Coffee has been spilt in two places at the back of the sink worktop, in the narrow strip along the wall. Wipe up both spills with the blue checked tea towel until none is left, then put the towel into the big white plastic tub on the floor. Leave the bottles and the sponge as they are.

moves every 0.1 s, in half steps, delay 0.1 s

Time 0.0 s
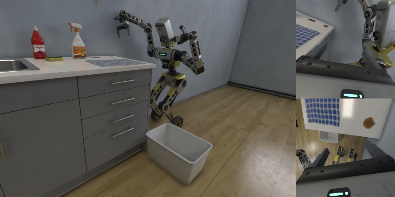C520 R434494661511592462414528542110e493470702 L540498612427521565564487576110e608552590

hold
R485508477496500501500
R464522444491500503500
R450534419490498502500
R445536410486498502500
R447532409483500503500e437552474
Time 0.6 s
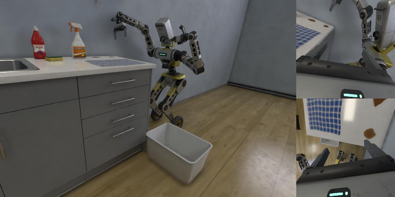C520 R426499648510589456413529540110e485474699 L540498612427521565564487576110e608552590

R456532406481500505500e444558469
R470528408479500505500e458554473
R481524412477500505500e475542476
R494518410475498506500e494534473
R505516404470498508500e511526467
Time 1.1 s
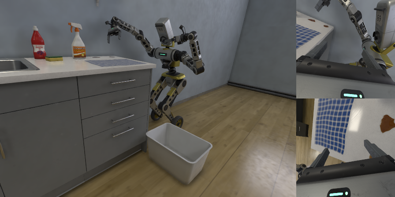C520 R417507624507580441411532533110e471488692 L540498612427521565564487576110e608552590

R507512426477500506500
R503504466
R501498494496500501500
hold
hold
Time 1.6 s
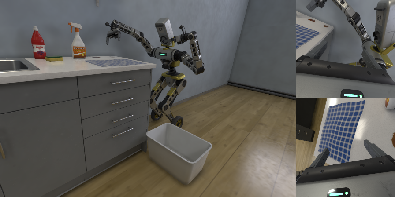C520 R418509611505572431410533528110e473492687 L540498612427521565564487576110e608552590

hold
hold
R500500500e500512490
Re498520486
R500502498e498520486
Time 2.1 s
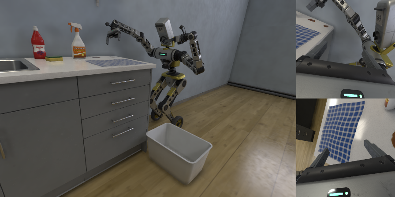C520 R418509612504572431410533529110e473493686 L540498612427521565564487576110e608552590

Re498518488
Re498518490
Re496518489
Re495518491
Re493518493
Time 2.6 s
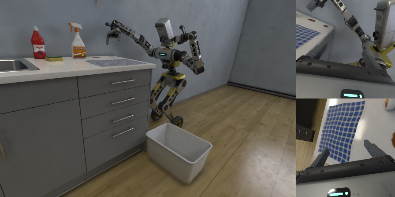C520 R418509611504572431410533529110e473498683 L540498612427521565564487576110e608552590

Re493518493
Re491518495
Re490518496
Re490518496
Re488516498
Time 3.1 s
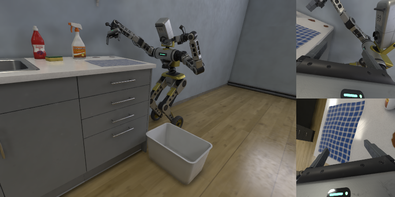C520 R418509611504572431410533529110e471503681 L540498612427521565564487576110e608552590

Re488516498
Re486516500
Re484516501
hold
hold
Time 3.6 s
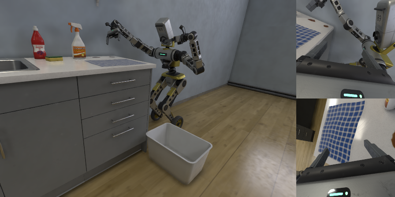C520 R418509611504572431410533529110e468508681 L540498612427521565564487576110e608552590

hold
hold
R511524471506502513494
R521550443510504528488e550530455
R528560427511504530500e555532456
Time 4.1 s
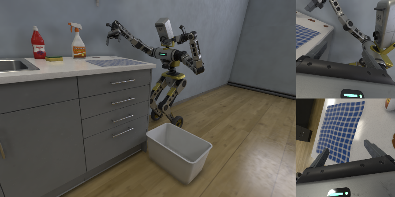C520 R420512607499574433408526530110e469510680 L540498612427521565564487576110e608552590

R525556429510504528485
R525552433508502524500
R524550439507502519500
R513550453504502513500e503526494
R508556465503502507500e496530497
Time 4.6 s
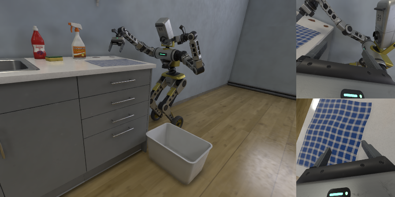C520 R426527589480577440406502534095e479516672 L540498612427521565564487576110e608552590

R499558478e497532495
R498552486e501538496
R497544491e501536496
R499536494e500532498
R498530498e500532500
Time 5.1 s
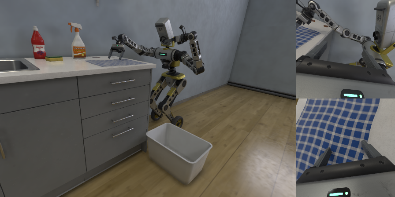C520 R426541584478577441406500535095e478525670 L540498612427521565564487576110e608552590

R498524500e500526500
R500524500502498500497
hold
R498524500504500499500
hold
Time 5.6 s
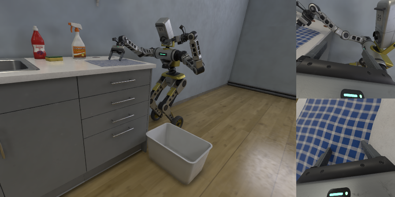C520 R426543584478576439406500534092e478530670 L541498612427521565564487576110e608552590

hold
hold
hold
R498516500504500499490
R498510500504500499490
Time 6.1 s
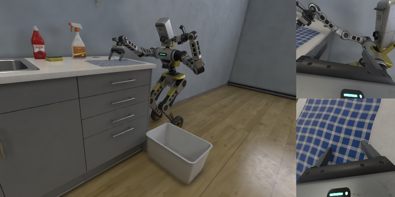C520 R426543584477576439406500534091e478530670 L541498612427521565564487576110e608552590

R498508498504500499490
R498508498504500499490
R498508500502500498490
R498508500502500500490
R500508500502500500490
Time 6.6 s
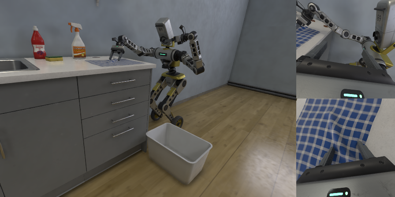C520 R426543584478577440406500534062e477528671 L541498612427521565564487576110e608552590

R500508500502500498493
hold
hold
hold
R500508500500500500490
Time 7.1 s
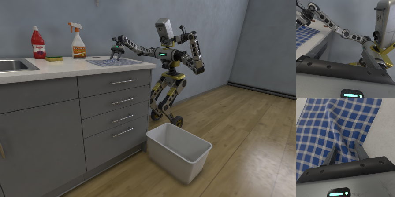C520 R426543584478577440406500534055e477527671 L541498612427521565564487576110e608552590

R498508500500500500490
R498508500502500498490
R500508500502500498490
R500508500
hold
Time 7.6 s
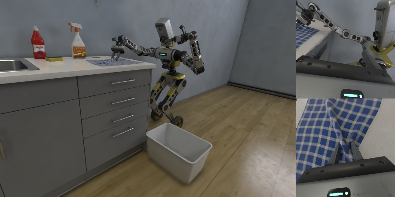C520 R426543583478577440406500534035e477528671 L540498612427521565564487576110e608552590

hold
R500508500502500498490
R498508500502500498490
R498508500502500498493
hold
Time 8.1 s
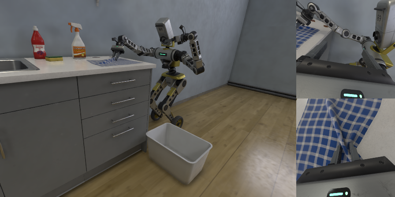C520 R426543583478577440406500534018e477527671 L541498612427521565564487576110e608552590

hold
hold
R500508500500500500491
R500508498500500500491
R500508498502500498495
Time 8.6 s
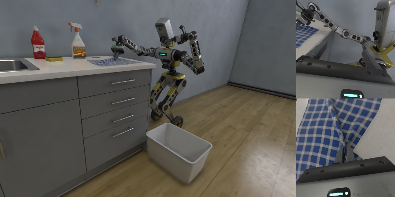C520 R426543583478576440406500534009e477527671 L540498612427521565564487576110e608552590

hold
hold
hold
R498502502500502500500
R494464513496514499490
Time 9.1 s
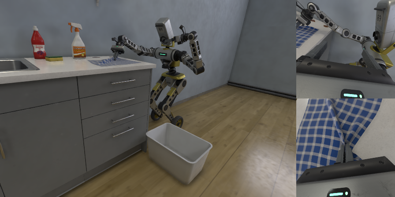C520 R426543583478577440406500535003e477526671 L540498612427521565564487576110e608552590

R490420527492528501500
R489394535490534500500
R489396535492534501500
R486404536492532501500e499460508
R486410540490532500500e497466508
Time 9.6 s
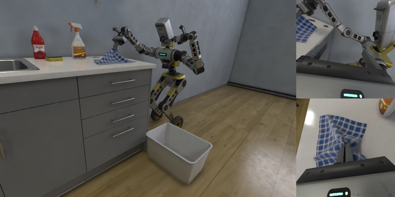C520 R423520591462572442419503558003e480522670 L540498612427521565564487576110e608552590

R485418546490532500500
R483422554490532500500
R480430564490534500500
R478436574490536500500
R477442583490536500500
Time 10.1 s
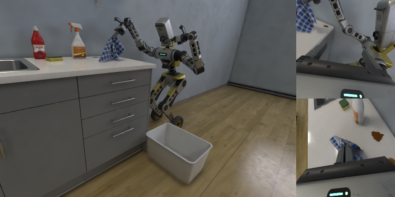C520 R418498606444566450440510580003e480514672 L540498612427521565564487576110e608552590

R474446591490536502500
R470454599490536500500
R470460603490536500500e478502509
R470462605492536501500
R472466603492534501500
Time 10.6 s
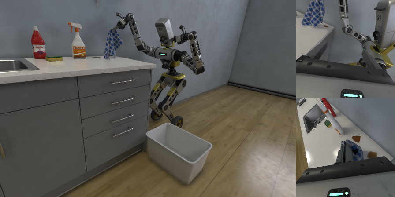C520 R411485633429561465470519594003e478514673 L540498612427521565564487576110e608552590

R472464603490534500500
R473468597490532500500
R485480558496520499500
R495494517500508500500
R500500500
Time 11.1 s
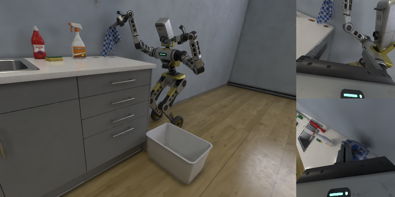C520 R405477655422559479494526596003e473512676 L540498612427521565564487576110e608552590

hold
hold
hold
hold
hold
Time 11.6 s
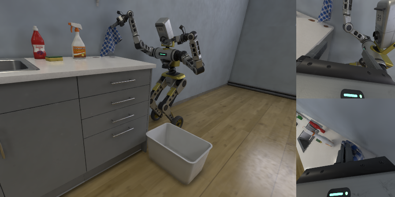C520 R405477655422559480494526597003e473512676 L540498612427521565564487576110e608552590

hold
hold
hold
hold
hold
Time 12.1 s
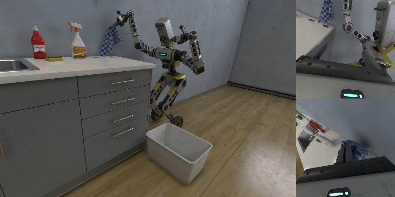C520 R405477654422559480494526597003e473512676 L540498612427521565564487576110e608552590

hold
hold
hold
hold
hold
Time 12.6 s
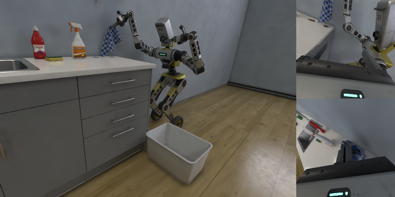C520 R405477654422559480494526597003e473512676 L540498612427521565564487576110e608552590

hold
hold
hold
hold
hold
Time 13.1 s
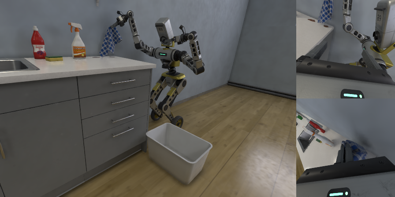C520 R405477654422559480494526597003e473512676 L540498612427521565564487576110e608552590

hold
hold
hold
hold
hold
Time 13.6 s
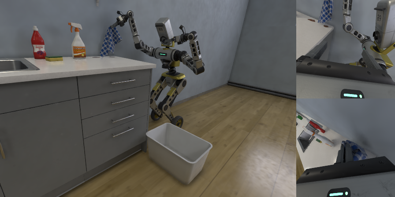C520 R405477654422559480494526597003e473512676 L540498612427521565564487576110e608552590

hold
hold
hold
hold
hold
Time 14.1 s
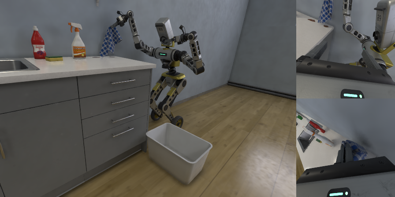C520 R405477654422559480494526597003e473512676 L540498612427521565564487576110e608552590

hold
hold
hold
hold
hold
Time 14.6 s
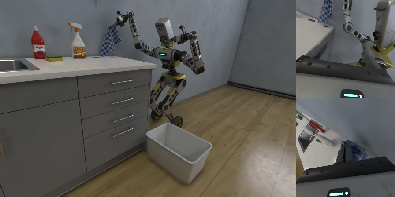C520 R405477654422559480494526597003e473512676 L540498612427521565564487576110e608552590

hold
hold
hold
hold
hold
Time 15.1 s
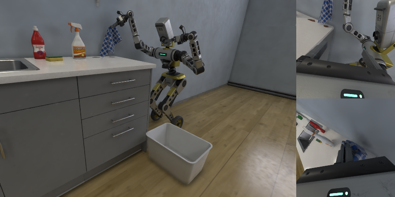C520 R405477654422559480494526597003e473512676 L540498612427521565564487576110e608552590

hold
hold
hold
hold
hold
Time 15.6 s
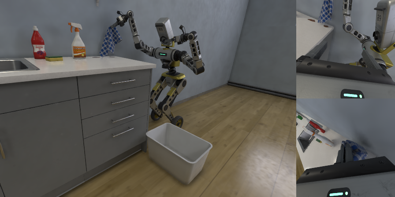C520 R405477654422559480494526597003e473512676 L540498612427521565564487576110e608552590

hold
hold
hold
hold
hold
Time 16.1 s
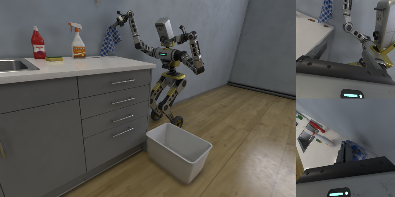C520 R405477654422559480494526597003e473512676 L540498612427521565564487576110e608552590

hold
hold
hold
hold
hold
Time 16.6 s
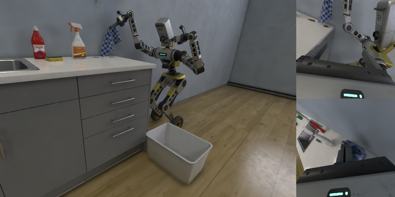C520 R405477654422559480494526597003e473512676 L540498612427521565564487576110e608552590

hold
hold
hold
hold
hold
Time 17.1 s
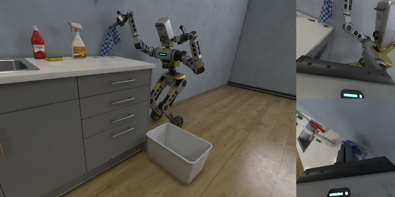C520 R405477654422559480494526597003e473512676 L540498612427521565564487576110e608552590

hold
R500506500502498500500
R502540500508488499500
R504578501516476499500e492572487
R504594501521472497500
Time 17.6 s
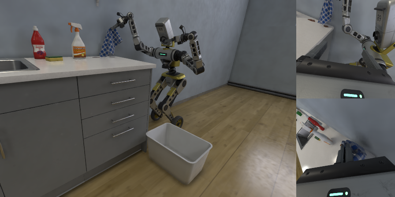C520 R406483654423560477487521597003e473515675 L540498612427521565564487576110e608552590

R506594503523472497500
R508594503523470497500
R506596503523470497500
R504596503521472497500e499572506
R506594503521472497500
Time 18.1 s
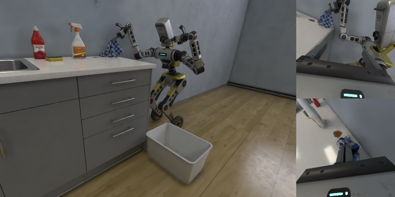C520 R407510655432567470461502592003e473537673 L540498612427521565564487576110e608552590

R505594505523470497500
R506592503521472497500
R506584503519476497500
R504572503514482498500
R502558502508490499500
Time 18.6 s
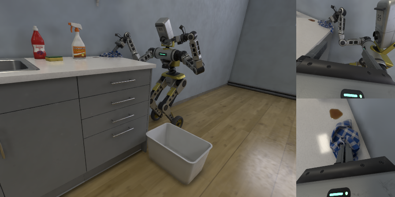C520 R409534656442574467439487578003e475556676 L540498612427521565564487576110e608552590

R498546498
R484528483498500500500
R468516469494504501500e495504503
R456516457492506501500e490496502
R449516452492506501500e490490500
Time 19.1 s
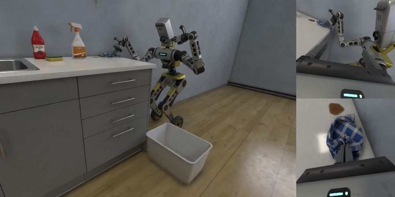C520 R405541652441573465438487578003e477562677 L541498612427521565564487576110e608552590

R445516449492504501500e486486502
R447516449492504501500
R447516449492506501500
R447516449492506501500
R447516449492506501500
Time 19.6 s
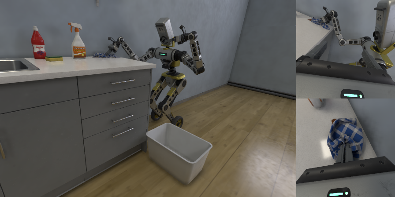C520 R391541639437568462443492581003e473557677 L541498612427521565564487576110e608552590

R447516451492506501500
R449516454492504501500
R450516456494504501500
R450516458494504501500
R452516458492504501500
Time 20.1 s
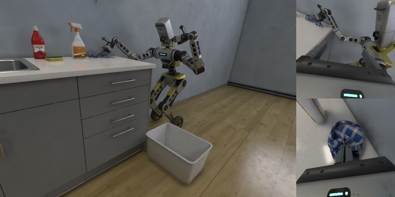C520 R378541627434563460447497584003e467548678 L541498612427521565564487576110e608552590

R452516460492506499500
R455516463494506499500
R471516475496502499500
hold
hold
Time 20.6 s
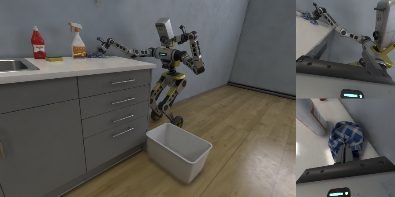C520 R369541619431560459450501586003e460535682 L541498612427521565564487576110e608552590

hold
R502516484500500498500
R508516475
R525516486503500496500
R541516506507498495500
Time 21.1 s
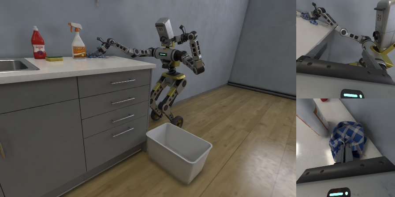C520 R370541617431559459450501587003e460534682 L541498612427521565564487576110e608552590

R549516526509494495500
R550516540509494493500
R549514546511496494500
R542514543511496494500
R513514530
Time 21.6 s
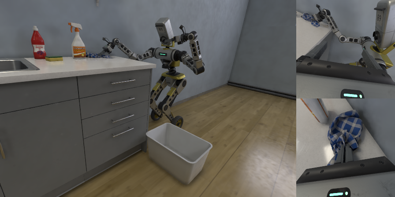C520 R382542626433563460446497584003e470548676 L541498612427521565564487576110e608552590

R484512514
R465512491498504498500
R458512469494506499500
R458512457494504501500
R458512457494504501500
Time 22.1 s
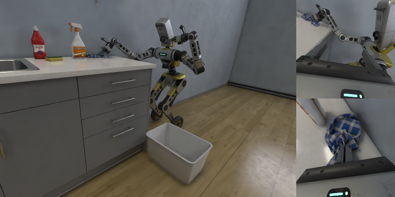C520 R377542624433563460448498585003e467546677 L541498612427521565564487576110e608552590

R458512461494504501500
R462512470494504499500
R482512499498500498500
R502512527502498498500
R522512542507498497500
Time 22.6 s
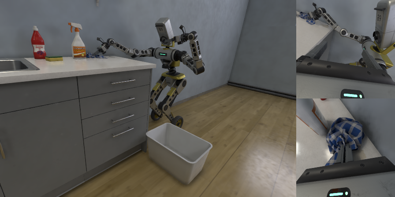C520 R369542619431560459449501586003e460534681 L541498612427521565564487576110e608552590

R541512547511496494500
R549512546511494494500
R549512546511494494500
R551512546511496494500
R552512545513496494500
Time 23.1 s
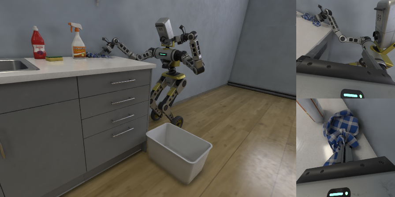C520 R381542631434564460445496584003e469548677 L541498612427521565564487576110e608552590

R554512543513494494500
R554512543511494494500
R554512543511496494500
R554512543513496492500e518522499
R554512543513494492500e514520500
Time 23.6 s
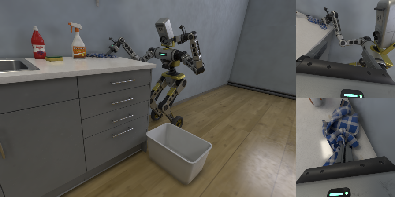C520 R395542643438569462441490580003e477556675 L541498612427521565564487576110e608552590

R552512543511494494500e516520500
R552510543511496494500
R550510540511496492500
R532512525
hold
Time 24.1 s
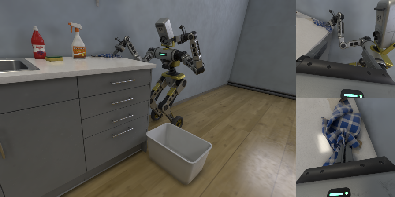C520 R409542654441573465437486577003e482561674 L541498612427521565564487576110e608552590

hold
hold
hold
hold
R489510519509504509500
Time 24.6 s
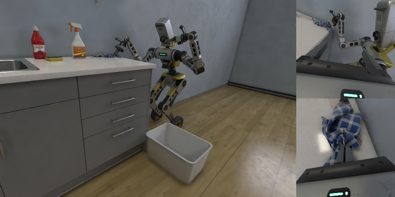C520 R409542654442573465437486576003e482561674 L541498612427521565564487576110e608552590

R479508533515508521500
R470508526513512518500e482532524
R465510507511514510500e470522526
R461510490509516505500e475506516
R460510482508516503500e483494505
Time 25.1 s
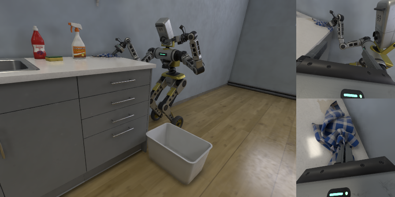C520 R403541658430567477447471580003e479566678 L541498612427521565564487576110e608552590

R464510482508512501500
R469510491506508501500
R483512505502506500500
R499512520
R512512528
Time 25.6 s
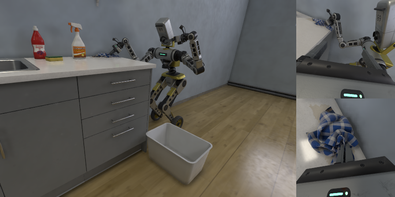C520 R398541656426566485454467583003e476564679 L541498612427521565564487576110e608552590

R524512530
R530510529
R531512523503500496500
R528512500501494496500
R528510476499490496500
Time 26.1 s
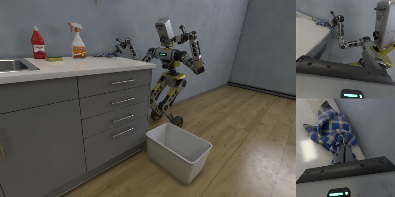C520 R404541662426565485454467582003e479568680 L541498612427521565564487576110e608552590

R529510460496486497500e519508497
R527510456496486499500e510512504
R517510470496490497500
hold
hold
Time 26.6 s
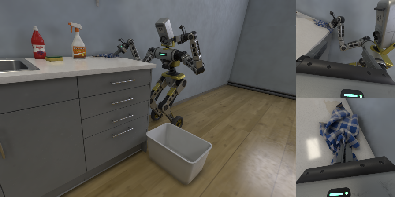C520 R410541655427564475446470579003e482570679 L541498612427521565564487576110e608552590

R501510496
hold
R501504496 L492500501500498500500
R501472494495502495500 L458494512498492500500
R501434494487506492500 L419488524498486500500
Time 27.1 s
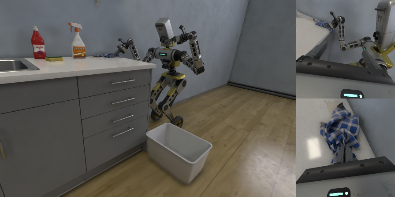C520 R410541654428565475446471579003e482570679 L539498612426521564563487577110e608552590

R503412496483508491500 L404486530496482501500
R503410496483508493500e477424480 L405486528496482501500
R503410496483508495500e476422486 L405484528498482502500
R501410496483508493500e481420489 L405484528498482502500
R503406494481510493500e485414492 L407486526498482500500
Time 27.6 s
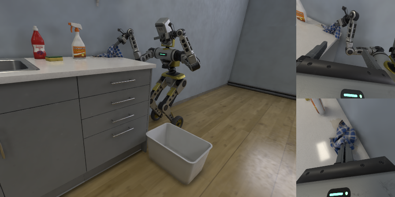C520 R411517653431565469450487586003e477550673 L513494620417523551550490586110e596544585

R503402494481510493500 L407486526496482499500
R503404492479510493500 L405484526496482501500
R503410492479510493500 L403484525498482502500
R505420491479508493500 L401484523498484502500
R506426489479508493500 L401482523498484502500
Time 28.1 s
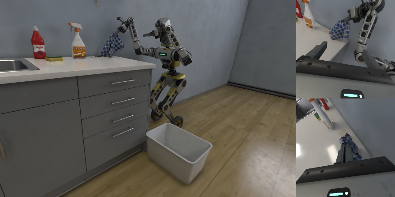C520 R412492651433565464458508591003e474526672 L487490627410524536536493593110e577534584

R506432489479510493500 L401482525498484502500
R506440487479510493500 L399482525498484502500
R504448484479510493500 L399484523498484500500
R506452485479510493500 L401484523498486500500
R509454483477510490500 L402482521498486502500
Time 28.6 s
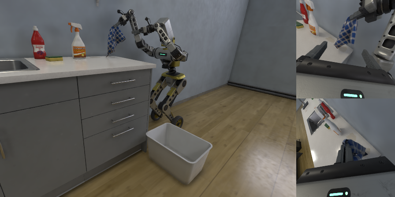C520 R413475647434562457468528590003e476509676 L459485634406525523523496597110e556522591

R509454481473510490500 L402482521498486502500
R509454479473512490500e503464517 L404484521498486502500
R509456479475510490500 L410484520498486502500
R506472489484506496500 L444490511498490500500
R503490496494502499500
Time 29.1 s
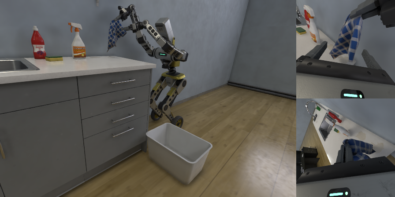C520 R416463642435558450481551584003e478498680 L434481640404525511511498599110e538512606

L499500496
hold
hold
hold
hold
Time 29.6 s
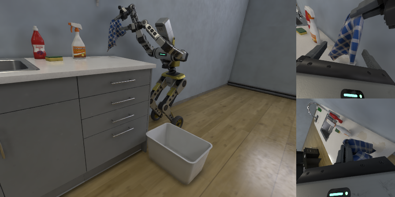C520 R416462642435557450481552583003e478497680 L433480640404525510510499599110e536511608

hold
hold
hold
hold
hold
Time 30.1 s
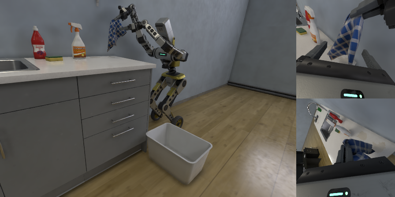C520 R416462642435557450481552584003e478497680 L433480640404525510510499599110e536511608

hold
hold
hold
hold
hold
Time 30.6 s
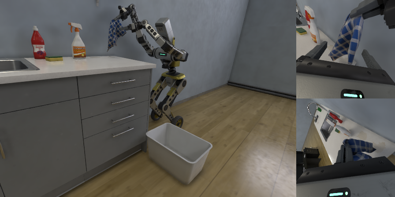C520 R416462642435557450481552584003e478497680 L433480640404525510510499599110e536511608

hold
hold
hold
hold
hold
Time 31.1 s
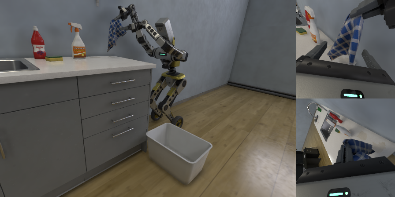C520 R416462642435557450481552584003e478497680 L433480640404525510510499599110e536511608

hold
hold
hold
hold
hold
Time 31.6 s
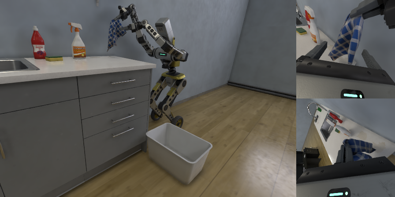C520 R416462642435557450481552584003e478497680 L433480640404525510510499599110e536511608

hold
hold
hold
hold
hold
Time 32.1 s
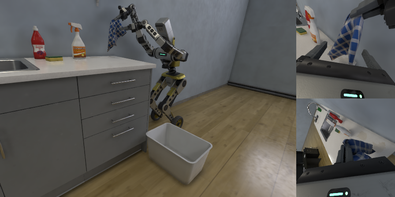C520 R416462642435557450481552584003e478497680 L433480640404525510510499599110e536511608

hold
hold
hold
hold
hold
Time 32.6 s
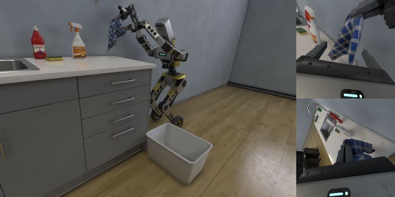C520 R416462642435557450481552584003e478497680 L433480640404525510510499599110e536511608

hold
hold
hold
hold
hold
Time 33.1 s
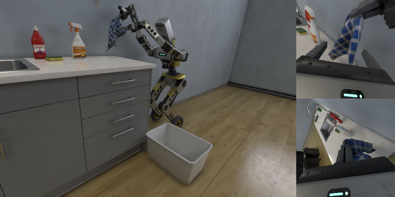C520 R416462642435557450481552584003e478497680 L433480640404525510510499599110e536511608

hold
hold
hold
hold
hold
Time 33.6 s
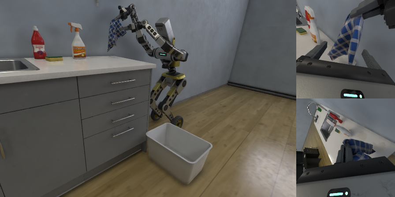C520 R416462642435557450481552584003e478497680 L433480640404525510510499599110e536511608

hold
hold
hold
hold
hold
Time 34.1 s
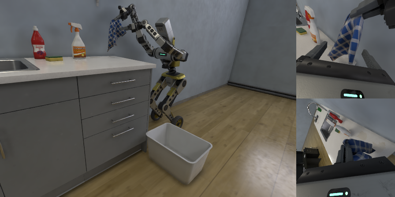C520 R416462642435557450481552584003e478497680 L433480640404525510510499599110e536511608

hold
hold
hold
hold
hold
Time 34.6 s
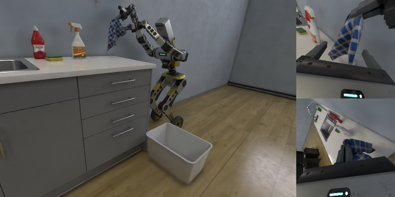C520 R416462642435557450481552584003e478497680 L433480640404525510510499599110e536511608

hold
hold
hold
hold
hold
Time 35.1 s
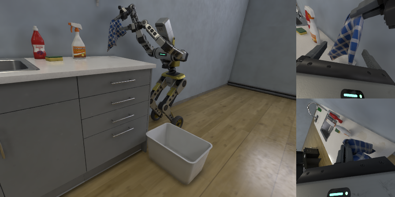C520 R416462642435557450481552584003e478497680 L433480640404525510510499599110e536511608

hold
hold
hold
hold
hold
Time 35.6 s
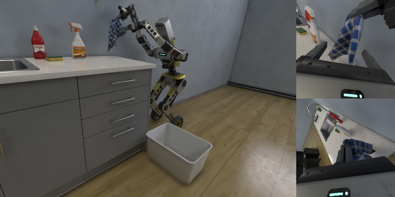C520 R416462642435557450481552584003e478497680 L433480640404525510510499599110e536511608

hold
hold
hold
hold
hold
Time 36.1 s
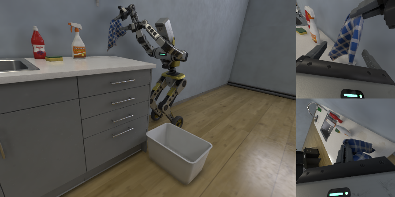C520 R416462642435557450481552584003e478497680 L433480640404525510510499599110e536511608

hold
L475506504
L448514506
L438518507
L441516505
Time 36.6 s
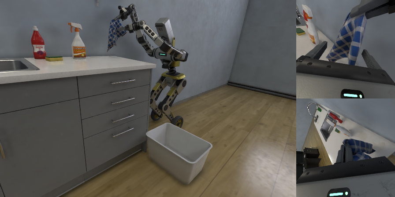C520 R416462642435557450481552584003e478497680 L426482641404525510510499599110e533511611

L443514505
L440514507
L440514507
L446512506
L467506503
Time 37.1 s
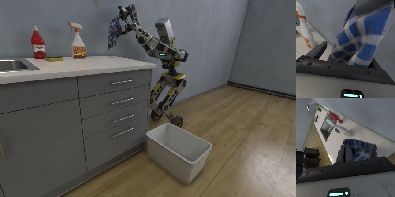C520 R416462642435557450481552584003e478497680 L409487643404526510510499599110e524510625

hold
hold
L500500498500500502460
L500500500500500502460
L500500500500500500460
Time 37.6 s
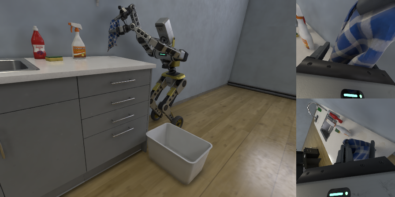C520 R416462642435557450481552584003e478497680 L407487643404524510510499599080e522509630

L500500500500500500490
L500500500500500500490
L500500500500500500490
L500500500500500500490
L500500502500500500490
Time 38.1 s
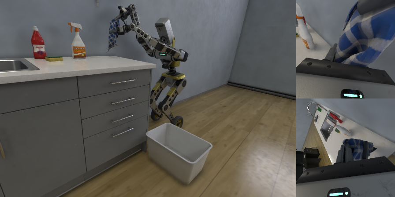C520 R416462642435557450481552584003e478497680 L407487643404524510510499599049e522509630

L500500500500500500490
L500500500500500500490
hold
L500500500500500500490
L500500500500500500490
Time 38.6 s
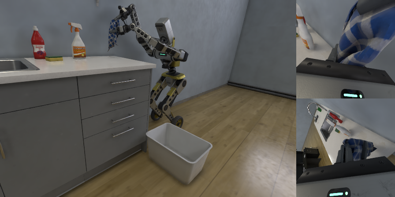C520 R416462642435557450481552584003e478497680 L407487643404524510510499599029e522509630

L500500500500500500490
L500500500500500500490
L500500500500500500491
L500500500500500500491
L500500500500500500495
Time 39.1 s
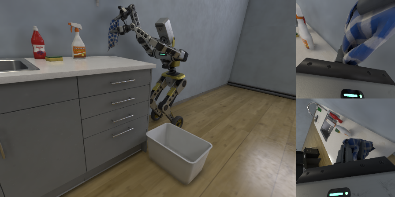C520 R416462642435557450481552584003e478497680 L407487643404524510510499599011e522509630

L500500500500500500495
hold
hold
hold
L500500500500500500490
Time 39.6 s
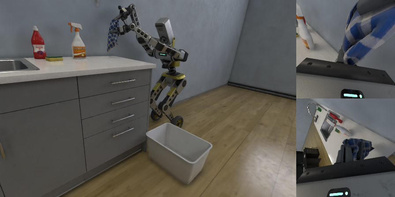C520 R416462642435557450481552584003e478497680 L407487643404524510510499599005e522509630

hold
hold
hold
hold
hold
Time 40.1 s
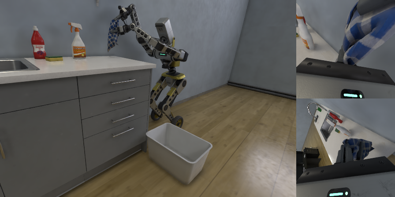C520 R416462642435557450481552584003e478497680 L407487643404524510510499599005e522509630

hold
hold
R500500500500500500536
hold
hold
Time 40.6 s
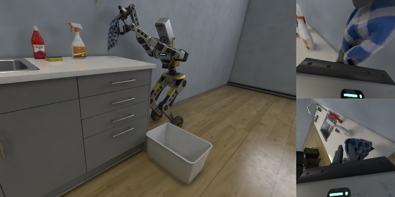C520 R416462642435557450481552584033e478497680 L407487643404524510510499599005e522509630

hold
R500498502500500500538
R504496503
R504488513498502502525
R500464536494506513500
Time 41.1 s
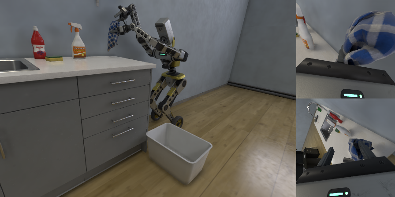C520 R416461643435557450481552583091e479497680 L407487643404524510510499599005e522509630

R495444558490510523516 L511500496500498498500
R496442562490512525500 L544500480503492494500
R497448558490512523500 L574502465505486493500
R498466536494508515500 L592504456507482491500
R498486514 L600506455507482491500
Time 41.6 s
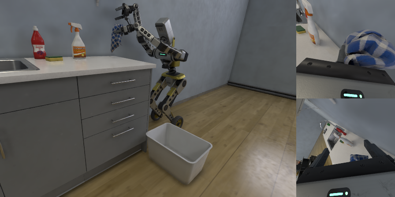C520 R416448657421539453478555581110e478496681 L418487638404528503502496600005e527511619

L602506453508482489500e557508434
L602504453508480489500
L602504453508480489500
L604502454508480489500
L602504453506480489500
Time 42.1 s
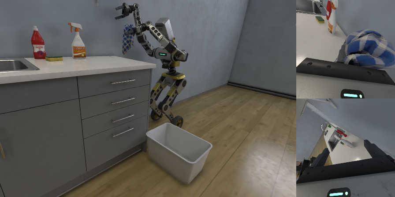C520 R415447658420538453478555581110e478496681 L446489625407536488484489598005e544512601

L598508455506482489500
L596514454508482489500
L595518452508480489500
L591524451508480489500
L588530453508482489500
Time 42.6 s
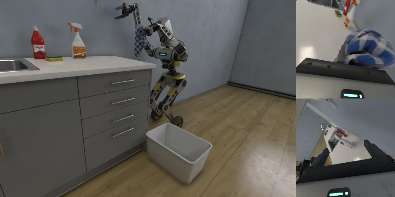C520 R415447658420538453478555581110e478496681 L473492612414545475465486593005e561513591

L588536453508482489500
L586540453508480489500
L582544452508480489500
L578550452508482489500
L576556451508482489500
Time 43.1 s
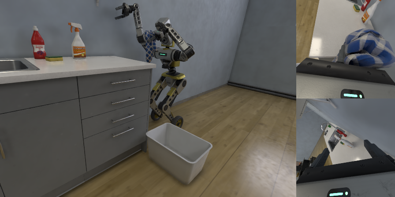C520 R415447658420538453478555581110e478496681 L496503599424555464448484584005e580518586

L574560451505482491500
L571566450505482491500
L569570450507482491500
L566576452507482491500
L564580451507482491500
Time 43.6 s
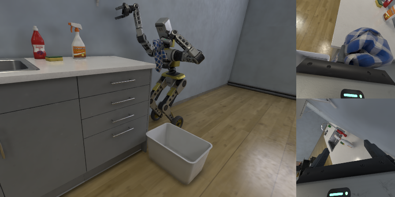C520 R415447658420538453478555581110e478496681 L516521585436563456434484573005e602528586

L560582451507482491500
L560584453505482491500
L557586456505482491500
L555586458505484491500
L551588459505484491500
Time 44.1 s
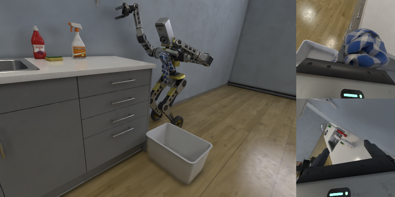C520 R415447658420538453478555581110e478496681 L532545572449571450421486560005e625533595

L551590461505484493500
L548590463505486493500
L546592465505486493500
L541594468505486493500
L539594472505486495500
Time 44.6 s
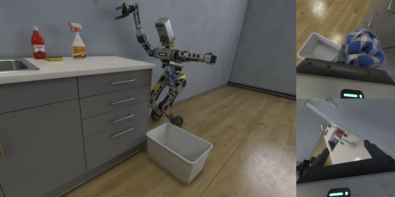C520 R415447658420538453478555581110e478496681 L546570562462576448413489548005e637531604

L537596473505488495500
L534598475503488494500
L532600477503488494500
L530600478505490495500
L527602480505490495500
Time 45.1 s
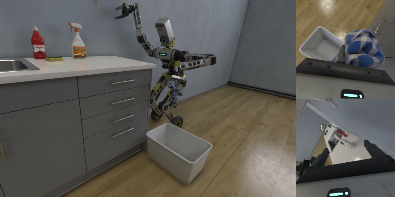C520 R415447658420538453478555581110e478496681 L555598554472580447408492538005e637532604

L525604484503490494500
L523606485503490496500
L520606487503492496500
L518606489503492496500e467540481
L518606489503492496500
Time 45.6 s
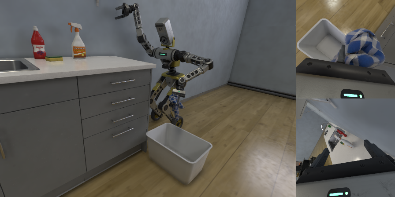C520 R415447658420538453478555581110e478496681 L562627550479583448405495530005e631542599

L516604486501492496500
L520610491503492494500
L518608489503492494500
L518606489503492496500
L518606489503492496500
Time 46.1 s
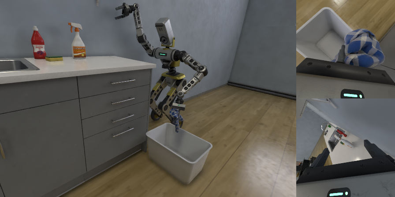C520 R415447658420538453478555581110e478496681 L566658546486585449403498523005e620557596

L518606489503492496500
L518602489503492496500e435570516
L516598488503492496500e426568521
L511570492501494496500e438554521
L505530497500496498500
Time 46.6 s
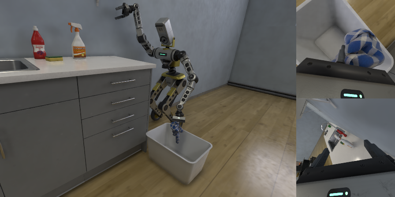C520 R415447658420538453478555581110e478496681 L571686543492587450401501516005e603577600

R500500502500500502500 L502504498
hold
hold
hold
hold
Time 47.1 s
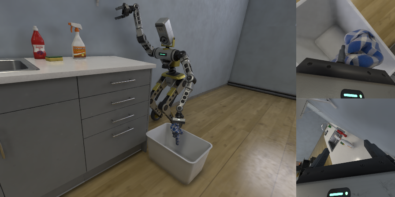C520 R415447658420537453478555581110e478496681 L571688543493587450401501515005e599580602

hold
hold
hold
hold
hold
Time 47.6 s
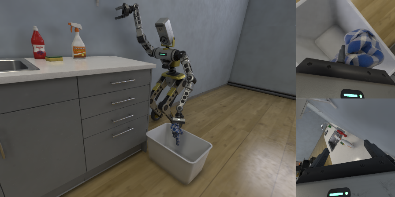C520 R415447658420537453478555581110e478496681 L571688543493587450401501515005e599580602

hold
hold
hold
hold
hold
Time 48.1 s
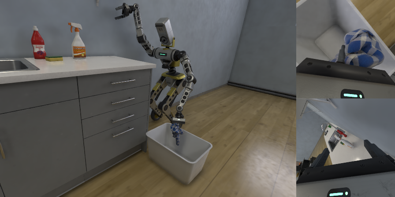C520 R415447658420537453478555581110e478496681 L571688543493587450401501515005e599580602

hold
hold
R500502500 L500504500
R500512500e496512501 L500514500e500514502
R500528500e495528503 L500526502e504528501
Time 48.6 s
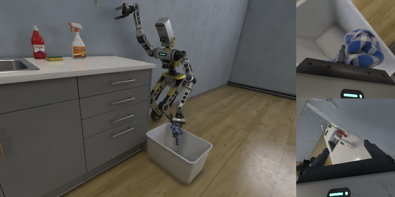C520 R415448658420537453478555581110e478497681 L571688543493587450401501515005e599580602

R500540500e498540500 L500538502e502538500
R500548500e501548496 L500548498e491548505
R500550500e501550494 L498552500e487550506
R500546500e500544498 L500544500e494544501
R500540500e500538500 L500538498e500538500
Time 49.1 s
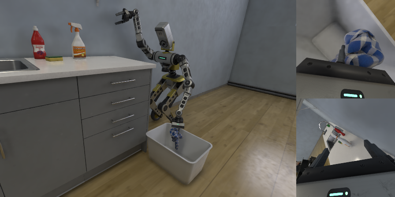C520 R415460658420537453478555581110e478508680 L571701543493587450401501515005e597591603

R500538500e500536502 L500538498e502538498
R500540500e500540502 L500542500e500542500
R500540500e500538502 L500540500e502540500
R500540500e500538502 L500538502e502540498
R500540500e500538500 L500540500e500540500
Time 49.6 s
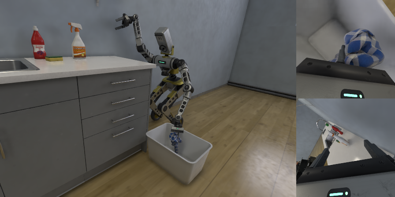C520 R415471658420537453478555581110e478519680 L571712543493587450401501515005e597603603

R500540500e500538500 L500540500e500540500
R500536500e499534504 L500536500e505536497
R500524500e501524508 L500524500e513526492
R500512502e501510506 L500510500e511512494
Re500502502
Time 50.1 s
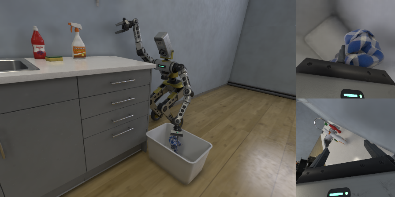C520 R415480658420537453478555581110e478529681 L571721543493587450401501515005e599613602

R500500500
hold
hold
hold
hold
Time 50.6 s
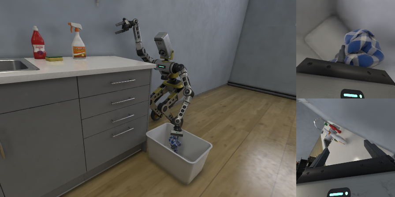C520 R415480658420537453478555581110e478529681 L571720543493587450401501515005e600613602

hold
hold
hold
L500500500500500500540
L500500500500500500540
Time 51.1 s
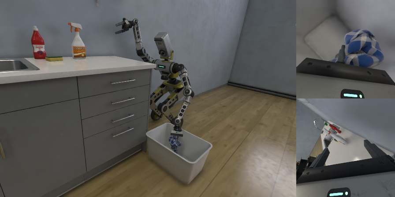C520 R415480658420537453478555581110e478529681 L571720543493587450401501515005e600613602

L500500500500500500540
L500502500500500500540
L500500500500500500540
L500500500500500500525
hold
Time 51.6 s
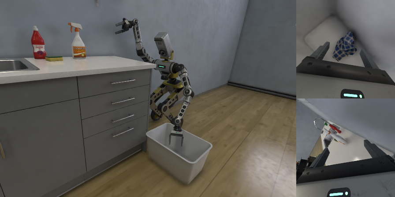C520 R415480658420537453478555581110e478529681 L571720543493587450401501515109e600613602

hold
L499480504
L500444510
L502418512
L502410512
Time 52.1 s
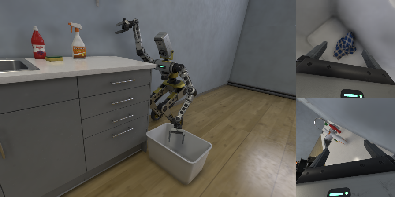C520 R415480658420537453478555581110e478529681 L571712544494586450401501515110e605608600

L502412512
L502412512e544434489
L502412514
L502412514
L500432510
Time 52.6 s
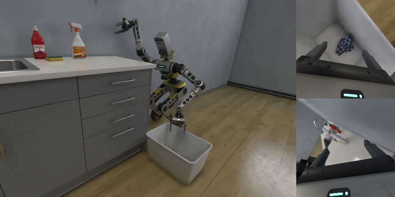C520 R415480658420537453478555581110e478529681 L572688548493586450401501515110e620590597

L499468504
hold
hold
hold
hold
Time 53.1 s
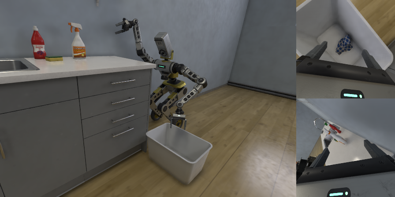C520 R415480658420537453478555581110e478529681 L572681549493587450401501515110e624584597

hold
hold
hold
hold
hold
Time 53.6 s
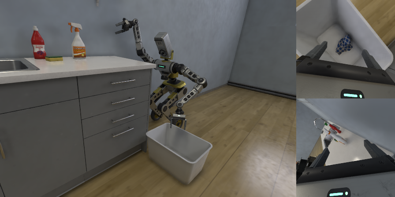C520 R415480658420537453478555581110e478529681 L572681549493587450401501515110e624584597

hold
hold
hold
hold
hold
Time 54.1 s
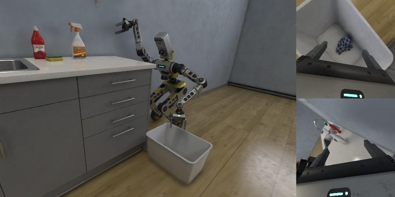C520 R415480658420537453478555581110e478529681 L572681549493587450401501515110e624584597

hold
hold
hold
hold
hold
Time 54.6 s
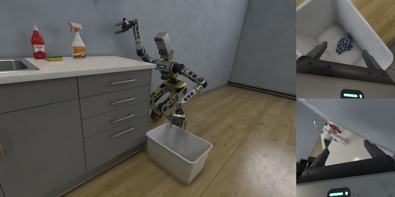C520 R415480658420537453478555581110e478529681 L572681549493587450401501515110e624584597

done
